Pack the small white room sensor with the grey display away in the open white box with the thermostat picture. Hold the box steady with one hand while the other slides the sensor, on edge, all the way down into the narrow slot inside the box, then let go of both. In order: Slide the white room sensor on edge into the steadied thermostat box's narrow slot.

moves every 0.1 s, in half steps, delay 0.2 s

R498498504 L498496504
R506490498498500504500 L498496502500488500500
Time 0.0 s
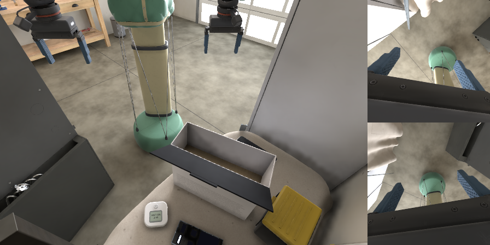C546 R411572386500600500400500499110e302494450 L540582426500600500400500499110e625537520

R521480492493500507500 L498496502500470500500
R540466481489500515500 L498498502500446500500
R556456473486500523500 L500498504500424500500
R569450466484500529500e618450451 L500498504500408500500
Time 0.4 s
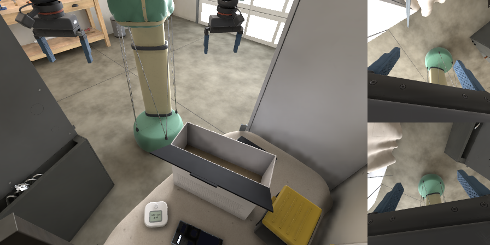C546 R413570385496600497400496499110e305493448 L540582426500600500401500485110e625537520

R569452462484500529500e628450454 L500496502500402500500
R568458459486500529500e632460459 L498496502500400500500
R568460453485502531500e642472459 L494494503500398498500
R565472447487502531500e648484462 L494496503500398498500
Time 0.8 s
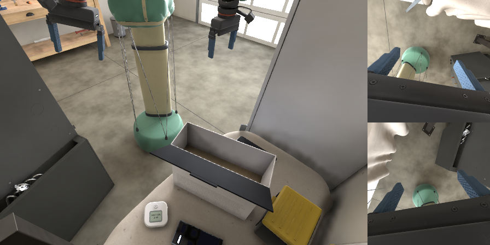C546 R430560376475596485403474501110e332479439 L541582426500600500438500422110e625538520

R561482441490502527500e647496466 L494496502498398500500
R557500436492502523500e641516469 L496496502498398500500
R552518432492500519500e633536471 L496496504500398500500
R542536429495500514500e615552473 L496496504500398500500
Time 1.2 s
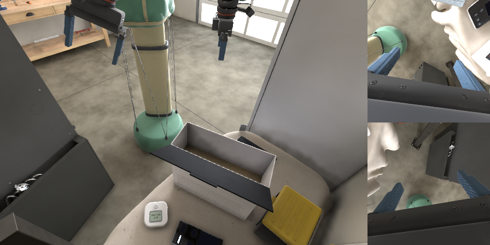C546 R444557363456587479410456505110e359476434 L540582426500600500507500400110e624538520

R528548428495498508500e594564476 L498496504500398500500
R520558431494496500500e574570478 L496496504500398500500
R514566433492494495500 L496496504500398500500
R510568433493492491500 L496494502498398500500
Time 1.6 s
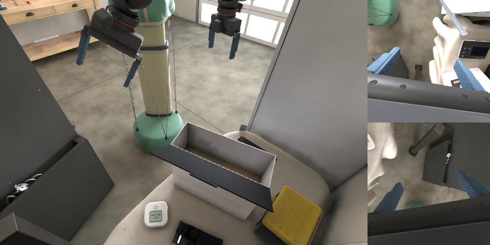C546 R452566348450584476413450506110e376485430 L541583426500600501572501431110e624539520

R507574434493490487500 L498496502500396500500
R505574434491490485500e535582487 L498496504500396500500
R505574436489490483500e533578489 L498498504500400500500e495504490
R505576436488488481500e529582488 L498496504500396498500
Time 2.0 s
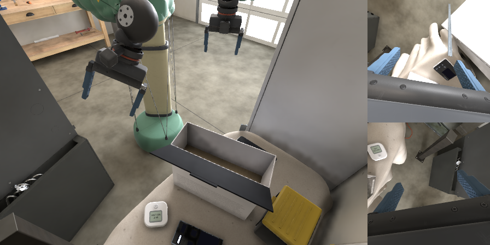C546 R455581334458586470410457504110e381497427 L540582426500600500600500497110e624539520

R503574438486486481500e523582490 L498496502500398500500
R503578436486484479500e519588493 L496496504500398500500
R503576436484484479500e523590494 L498496504500398500500
R501576436482484476500e518592495 L498496504500400500500
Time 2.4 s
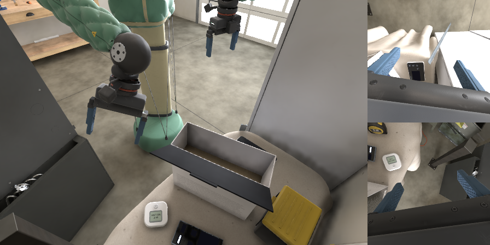C546 R457597320473587460405469498110e382510426 L540582426500600500575500566110e624539520

R503572438482482476500 L498498502500404500500
R502558448484484479500 L498496502500418500500
R501546464487488485500 L496498504500438500500
R498528480491492489500 L498494504500460500500
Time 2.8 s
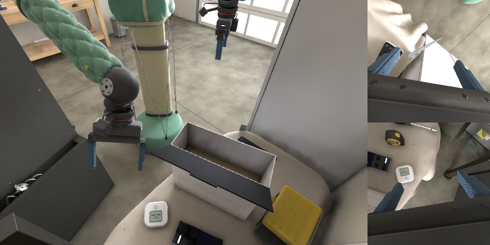C546 R459611307491585449402483490110e381523425 L540583426500600500518500598110e624539520

R498510494
R498498502
R498494504498500500500
R496496504
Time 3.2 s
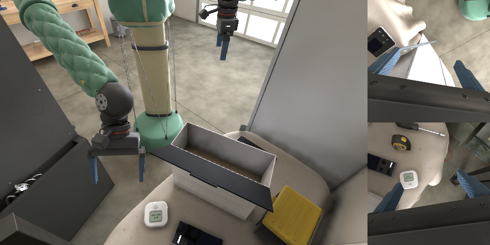C546 R460616304496584445402487487110e380527425 L540582426500600500501500600110e624539520

hold
hold
hold
L496494504
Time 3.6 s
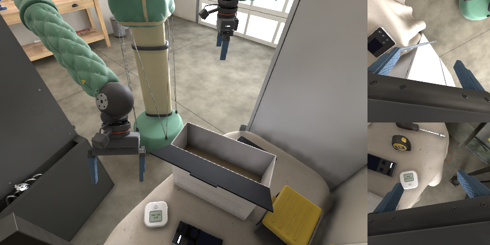C546 R459616304496583445402487488110e380527425 L540582426500600500501500600110e624540520

hold
L496494504
hold
hold
hold
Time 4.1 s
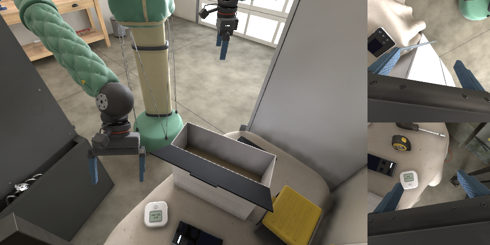C546 R459616304496583445402487488110e380527425 L540582426500600500501500600110e624540520

R498502504e534528503 L498502502e495512488
R498514504e534540503 L498514504e495524488
R498528504e532556503 L498528504e495540488
R498540504e530572502 L496542502e493554487
R498550504e532578503 L496552502e493554487
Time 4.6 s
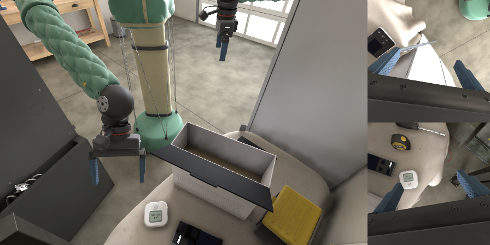C546 R459619304496583445402487488110e380530425 L540586426500600500501500600110e624543520

R496552504e532576503 L498552502e495554490
R498546504e532574503 L498546502e495554490
R498536504e530570502 L498540504e495554490
R498540506e530572502 L498542504e495554490
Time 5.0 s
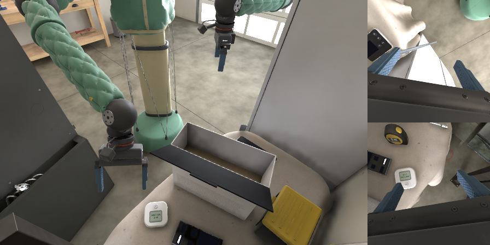C546 R459630304496583445402487488110e381541425 L540597426500600500501500600110e624553520

R498540504e532570503 L498540504e495552488
R498546504e532574503 L498544504e495554488
R498542502e532574503 L498544502e495556488
R498542502e530574502 L498544502e495556488
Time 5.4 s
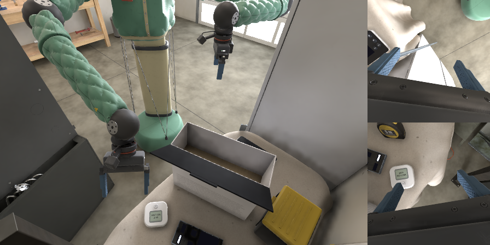C546 R459640304496583445402487488110e381550425 L540606426500600500501500600110e624562520

R498542504e528572502 L498542502e495556488
R498536504e526568502 L498536504e495554488
R498522504e526556502 L498524504e493546487
R498506504
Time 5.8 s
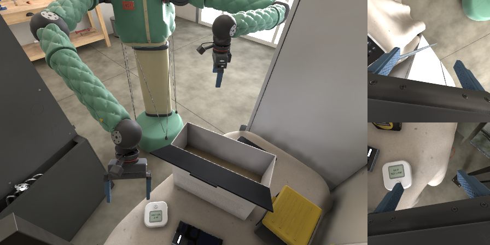C546 R459649304496583445402487488110e381560425 L540616426500600500501500600110e624572520

hold
L498496502
hold
hold
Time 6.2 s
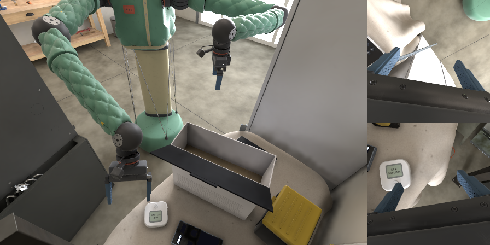C546 R459650304496583445402487488110e380562425 L540617426500600500501500600110e624575520

R522500498496498496500
R547504494495496490500
R569506490493496485500
R573508486491496485500
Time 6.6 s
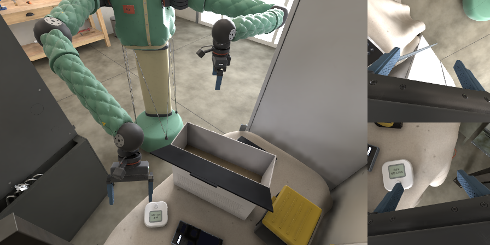C546 R464651303500582443401490486110e384564425 L540617426500600500501500600110e624575520

R571516488491496485500e595560516
R551524488493496489495
R529528490495498494500
R508530495496498498492
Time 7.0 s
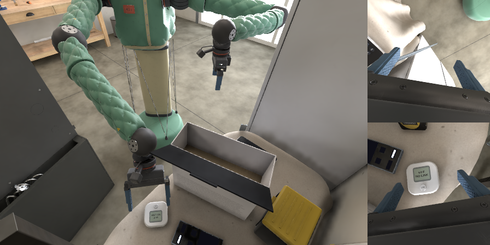C546 R478655300509579440401499484110e395572427 L540617426500600500501500600110e624575520

R498530496
R498526498
R498516502
R498500506
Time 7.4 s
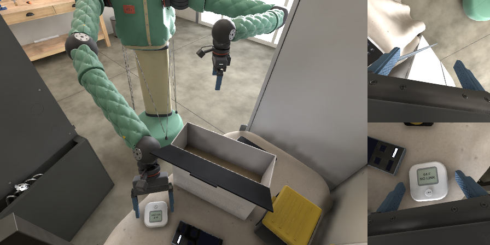C546 R480663297510579439401500483102e402579430 L540617426500600500501500600110e624575520

hold
R497494508500500498466
hold
hold
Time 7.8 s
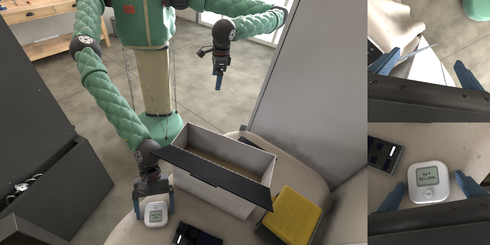C546 R480664297510578439401500483102e403580430 L540617426500600500501500600110e624575520

hold
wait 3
R495492510
R495490510
hold
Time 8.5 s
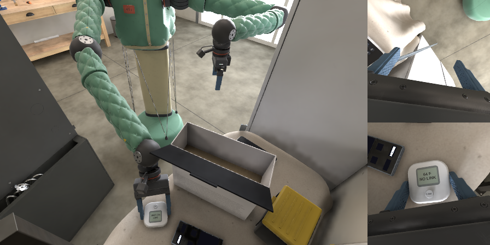C546 R480664297511579439401500483079e402580430 L540617426500600500501500600110e624575520

R497490508
hold
hold
hold
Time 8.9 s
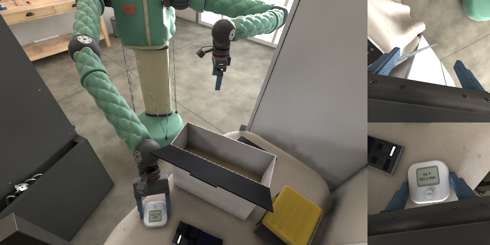C546 R480663297511579439401501483079e402580430 L540617426500600500501500600110e624575520

R497470512 L485484487494498500500
R495448516498500500500 L473470468488496499500
R486424503498498494500e488476495 L464454445480494498500
R479416486497494484500e482482495 L464446427474494498500
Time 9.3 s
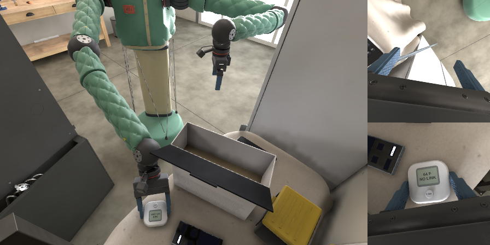C546 R480660298511578439401500484079e398576428 L539616424500600498500502600110e623576516

R475404466498488474500e484494497 L465438415472492498500
R476404456497484468500 L463438415472492498500
R478396454497484464500 L461438413470492498500
R485394463497484462500 L463440415470492496500
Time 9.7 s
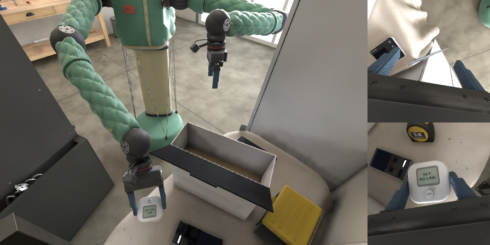C546 R477646295520576439403510479079e390570426 L533607411501599483496517598110e619577508

R490388473495484461500 L463438417470490494500e460502428
R495382482495484461500 L461438417469488491500
R501380490495484463500 L458438420469488491500
R510374499495484461500e538504501 L459438418469488489500
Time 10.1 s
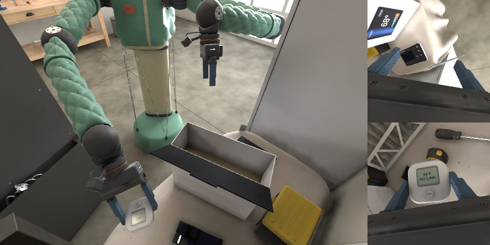C546 R475623285549565443413536467079e381571426 L525593390507592461490539591110e610577490

R516374505495484461500e544496502 L461436419471486488500
R519370512495484461500 L461436419473486488500
R525376518497484464500 L462436421475486488500
R530378525497484464500 L464434423477486490500
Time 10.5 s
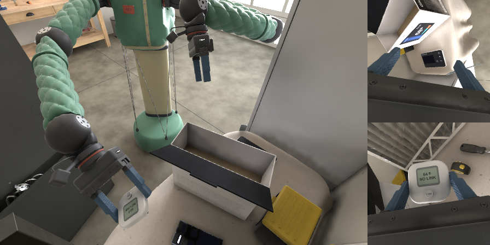C546 R477598283571548448430557457079e379570426 L517580372519581445486558580110e599575475

R538382531497484464500 L470428425483486491500
R541384535497486464500 L476426428487486493500
R545388540497486462500e566490501 L482422430492488495500e437464439
R550392546497484462500e570490504 L489418433496492500500e440460445
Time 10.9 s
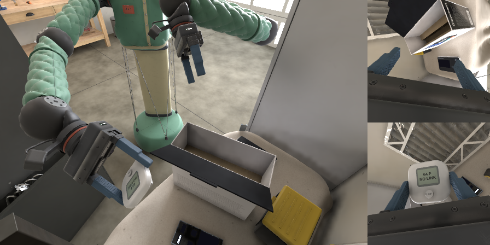C546 R485575287586528457452572450079e381571426 L511567355530572437483569570110e587570461

R552402548495484463500e576496504 L497414438502494504500e444460453
R558414551495484463500e584502509 L503418442505496508500e441462459
R564428555497484462500 L507414442507498511500e441456457
R568440558497484462500 L511414445511500515500
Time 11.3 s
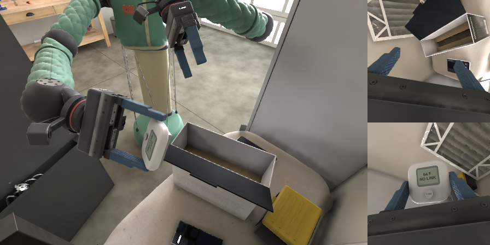C546 R496555295594503467478580444079e386573426 L510551341533571438478569569110e576561452

R570458558497484464500 L512418449513500517500
R572472558497486464500 L514418453513502517500
R560486551496488470500 L511432463511502515500
R543498540498492478500 L508450477507502511500
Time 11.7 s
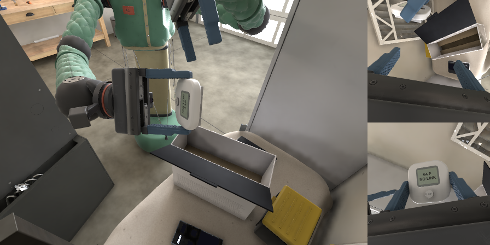C546 R510544306595478478506582442079e399582430 L513535329525580445470560574110e566550446

R522498526499494488500 L503468488
hold
hold
hold
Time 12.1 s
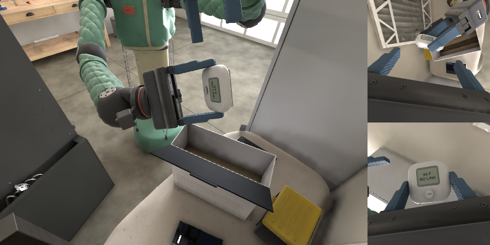C546 R519545312592465484520579443079e407586432 L515526324519584449467555577110e562545444

hold
hold
hold
R496494506 L498496504
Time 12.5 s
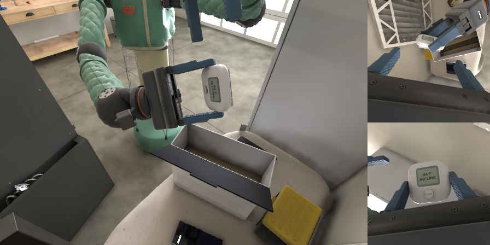C546 R519545312592465484520579443079e407586432 L515526324519583448467555577110e563545444

L498496504
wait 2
L498510496500502502496
L501528486500504502492
L504546474
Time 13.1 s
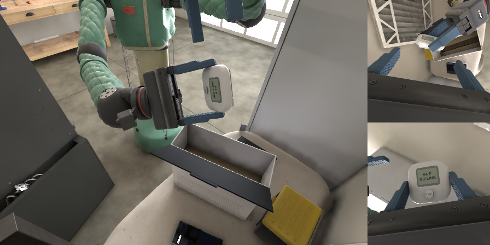C546 R519545312592465484520579443079e407586432 L515526324519583448467555577110e563546444

L504552470500502502500
L504552472
L506540476500502500500
L504534480
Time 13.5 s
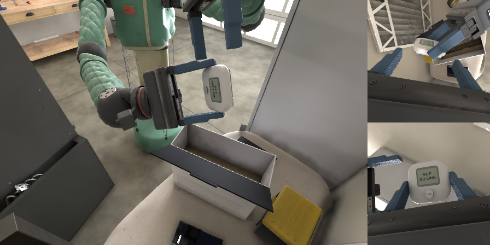C546 R519545312592465484520579443079e407586432 L517537318516584448468554578102e563551443

L501526484
L501514492
hold
hold
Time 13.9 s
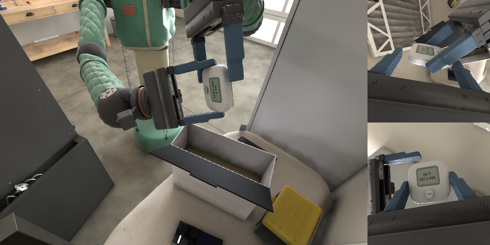C546 R519545312592465484520579443079e407586432 L518544314516584448469554578102e562554443

L496496504500500500468
L496496504
hold
hold
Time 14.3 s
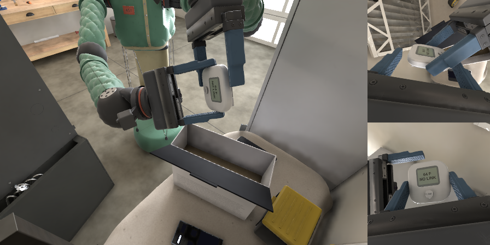C546 R519545312592465484520579443079e407586432 L518544313516584448469554578086e562554443

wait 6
L496494504
hold
hold
R494494505500500500520
hold
hold
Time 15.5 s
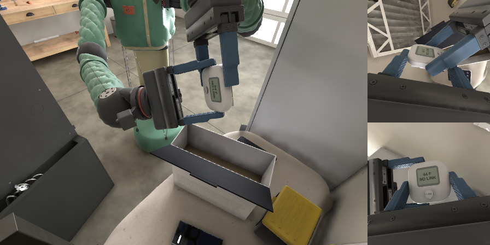C546 R519545312592465484520579443079e407586432 L518544313516584448469554578077e562554443

hold
R483498509
R461508513e492498499
R435522515500502502500e460522499
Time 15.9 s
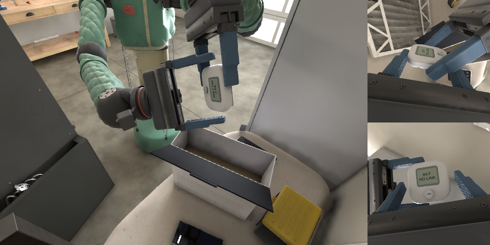C546 R519545312592465484520579443099e406587432 L518544313516584448469554578077e562554443

R412530521498500506500e436532499
R424534526497496516495 L500506504502496502500
R458532529494494528500 L510518505505490506500
R494528530493492536491 L526536506511482509500
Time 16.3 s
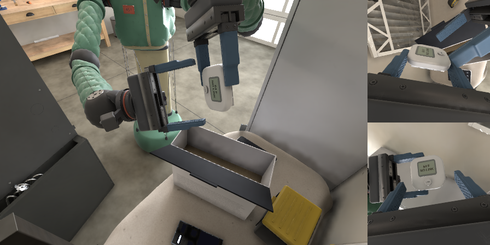C546 R506551315593468484518580442099e388597432 L518544313516584448469554578077e562554443

R510526529493492538500 L536550507517474513500
R512524529493492538496 L539560509519470516500
R506524527493492538500 L537562509521468516500
R504526526493490538496e505436488 L535560509521468516500
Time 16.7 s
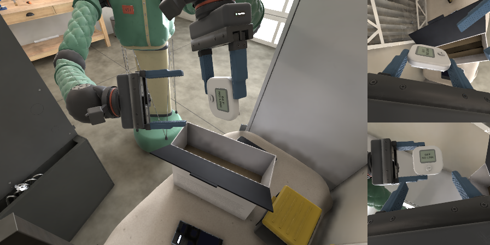C546 R505557321599490490501579439086e379590429 L524553314516590459453544577077e562557443

R502526526493490538500 L531558509519470516500
R502522526493492538496 L533558509519470516500
R506522529493492538500 L533558509519470516500
R504524526493492538496 L533560509521470516500
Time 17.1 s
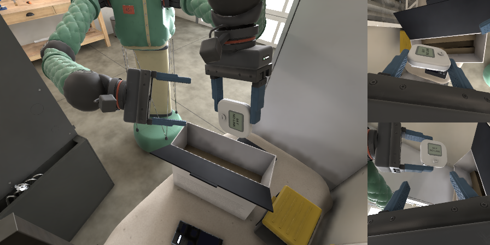C546 R506564325599516496485574434078e374579427 L532567315512596475432526569077e560562442

R504526526493492540500 L536560507521470516500
R502524526493492538497 L530550506517472515500
R502522526493492538500 L523540508513476511500
R500524526493492538496e548444496 L513526507509484507500
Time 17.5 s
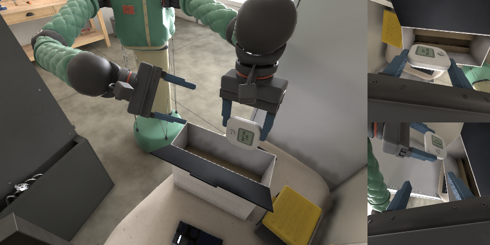C546 R508570330591542499470564429071e374568426 L540580316504600492417508555077e558565441

R502522528493492540500e554444498
R500522526491492539496
R502522526493492538500
R500522526493492538496 L498496504
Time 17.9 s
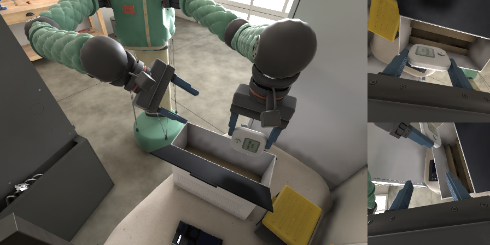C546 R508576335577564501459550424063e377557425 L543585316500600497412501547077e557566440

R500522524493492538500
R498522524493492538496
R498522524493492538500e578468506
R496520524493494538496
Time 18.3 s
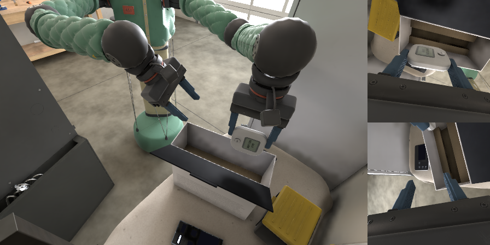C546 R509582339557582501452534419055e384549426 L543585316500600497412502547077e557566440

R498518526493492538500
R498520524493492538496
R500518524493492538500
R498514520493494534500
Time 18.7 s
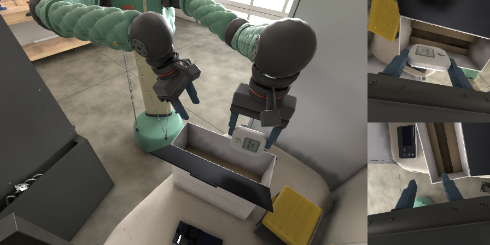C546 R509587344533594499450516415047e393541427 L543585316500600497412502547077e557566440

R497512518494494528500
R495506512497496518500
R495500508497498508500
R496496504500500502497
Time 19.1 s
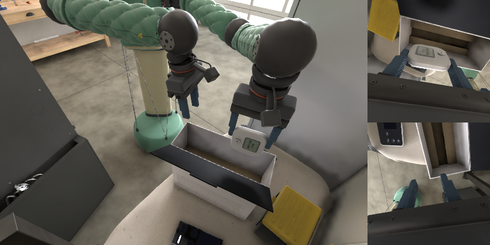C546 R509591347512599495452501412047e400538429 L543585316500600497412502547077e557566440

R496496504
R498496504500500500497 L496496504
R498498504498500500497
hold
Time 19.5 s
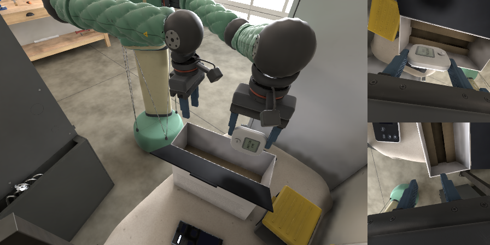C546 R509591347510599495453501412047e401537429 L543585316500600497412502547077e557566440

hold
R498496504500500500497
hold
hold
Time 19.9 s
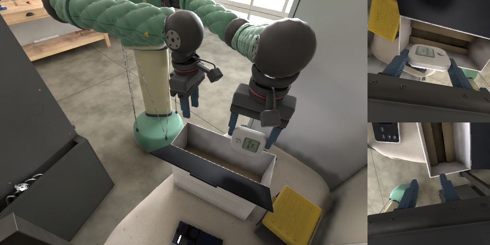C546 R509591347510599494453500412044e401537429 L543585316500600497412502547077e557566440

hold
R496496504
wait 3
R500514502500500500496e544522506
R504534498500500500490
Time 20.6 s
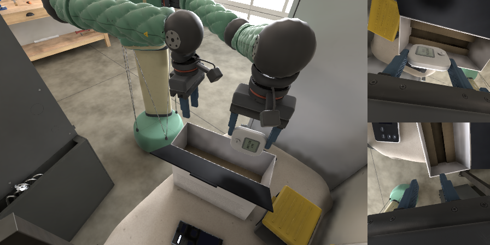C546 R509591347510599494453500412044e401537429 L542585316500600497412502547077e557566440

R506550497
R508558497500498500488
R506560498
R502554500
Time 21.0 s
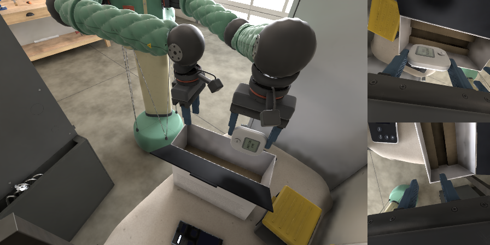C546 R510601346510599495453500412044e404542429 L543585316500600497412502547077e557566440

R500542502e542542507
R500534502e546538508
R500516502e548528508
hold
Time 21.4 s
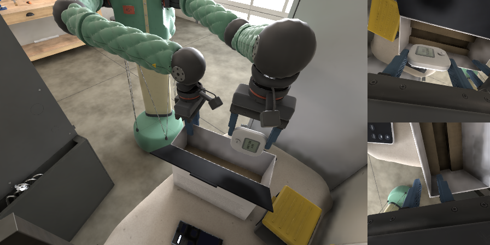C546 R511611346510599495453500412032e405548429 L542585316500600497412502547077e557566440

R498498504500500500497
R498496504500500500468
R498496504
hold
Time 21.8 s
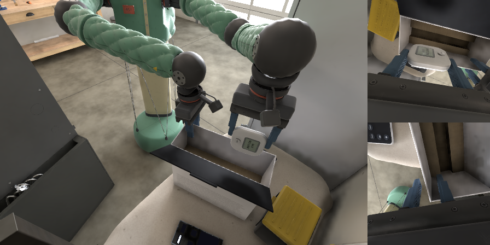C546 R512612346510599495453500411026e406548429 L543585316500600497412502547077e557566440

hold
hold
hold
L496520504
L494550503500500502500
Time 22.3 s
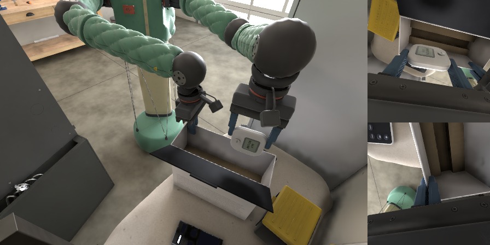C546 R512612346510599495453500412003e406548429 L543585316500600497412502547077e557566440

L494578503502500502500
L496590502
L496596502502500500500
L498590504502502502500
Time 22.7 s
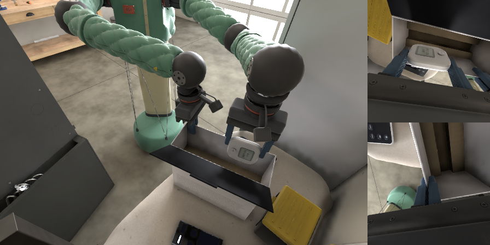C546 R512612346510599495453500411003e406548429 L542600316499600498412500547077e557573441

L496574506
L498560506
L498542504
L498538504
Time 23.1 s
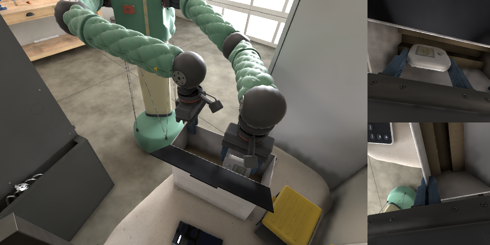C546 R512612346510599495453500411003e406548429 L542616316498600499412499548077e557580443

L496530502
L496532504
L498532504
L498530504
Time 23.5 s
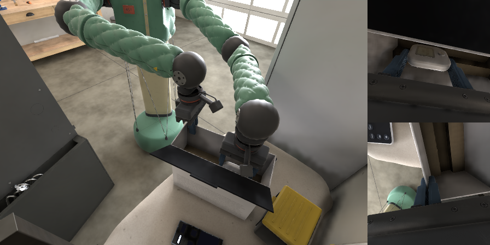C546 R512612346509599495454500411003e406548429 L542625316498600499412499548077e557585444

L498516504
hold
hold
hold
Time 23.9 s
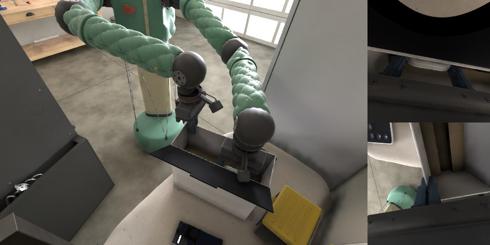C546 R512612346509599495453500411003e406548429 L542630316498600499412499548077e557587444

L498502502502500500517
hold
L496502504
hold
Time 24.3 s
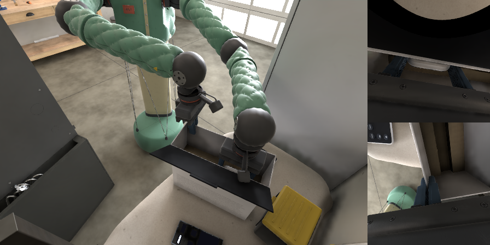C546 R512612346509599495453500412003e406548429 L542630316498600500412498548095e556587443

L498478504
L498454504
L496422504498500500500
L496398504e468456477
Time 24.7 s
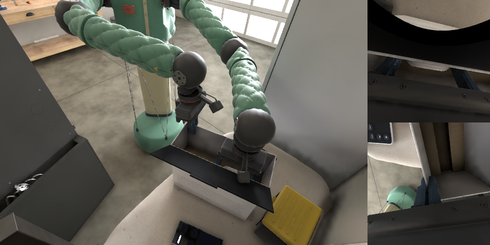C546 R512612346509599495453500411003e406548429 L542627316498600500412499548094e557585443

R496496504500500498522 L498382504496500500500
L496380504494500500500
L498382502492500499500
L498382502492498499500
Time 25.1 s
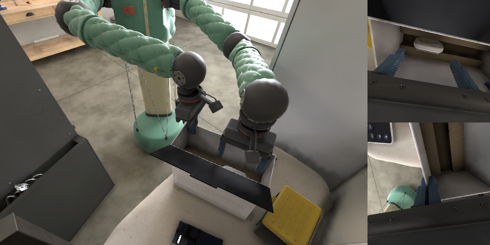C546 R511612346509599495454500411013e406549429 L542605316499600497412500548094e558577442

R498486504498502500504 L498392504492498501500
R496466506 L496410504494500502500
R491440507500500500506 L498442504496500500500
R487418507e527476508 L496470504
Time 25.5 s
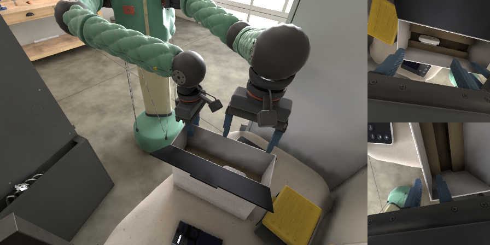C546 R511610346510599495453500412029e405547429 L542584316498600491412503547094e559568442

R487406507500500498507e527464508
R487400509
R489412509500500500503
R491432507
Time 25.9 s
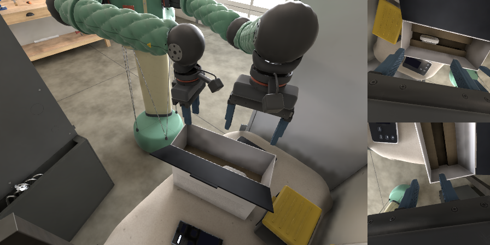C546 R509592347510599495453500412042e402537429 L542581316499600491412503547094e559566442

R496456506
R496478504
hold
hold
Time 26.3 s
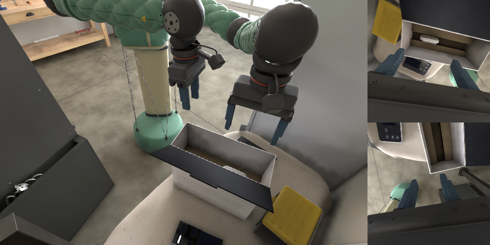C546 R509582347510599495453500412045e402533430 L542581316499600491412503547094e559566442

hold
hold
hold
hold
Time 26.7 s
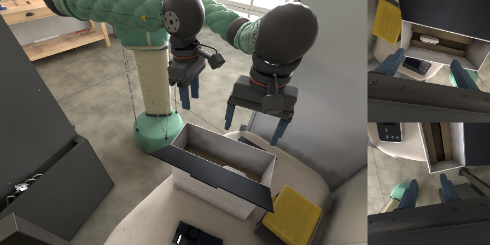C546 R509582347510599495453500412045e402533430 L542581316499600491412503547094e559566442

hold
hold
hold
hold
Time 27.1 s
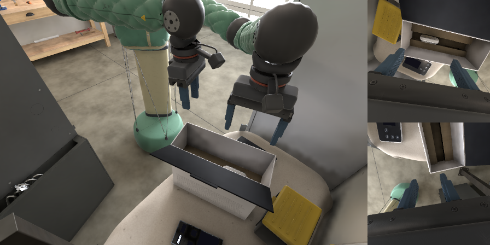C546 R509582347510599495453500412045e402533430 L542581316499600491412503547094e559566442

done
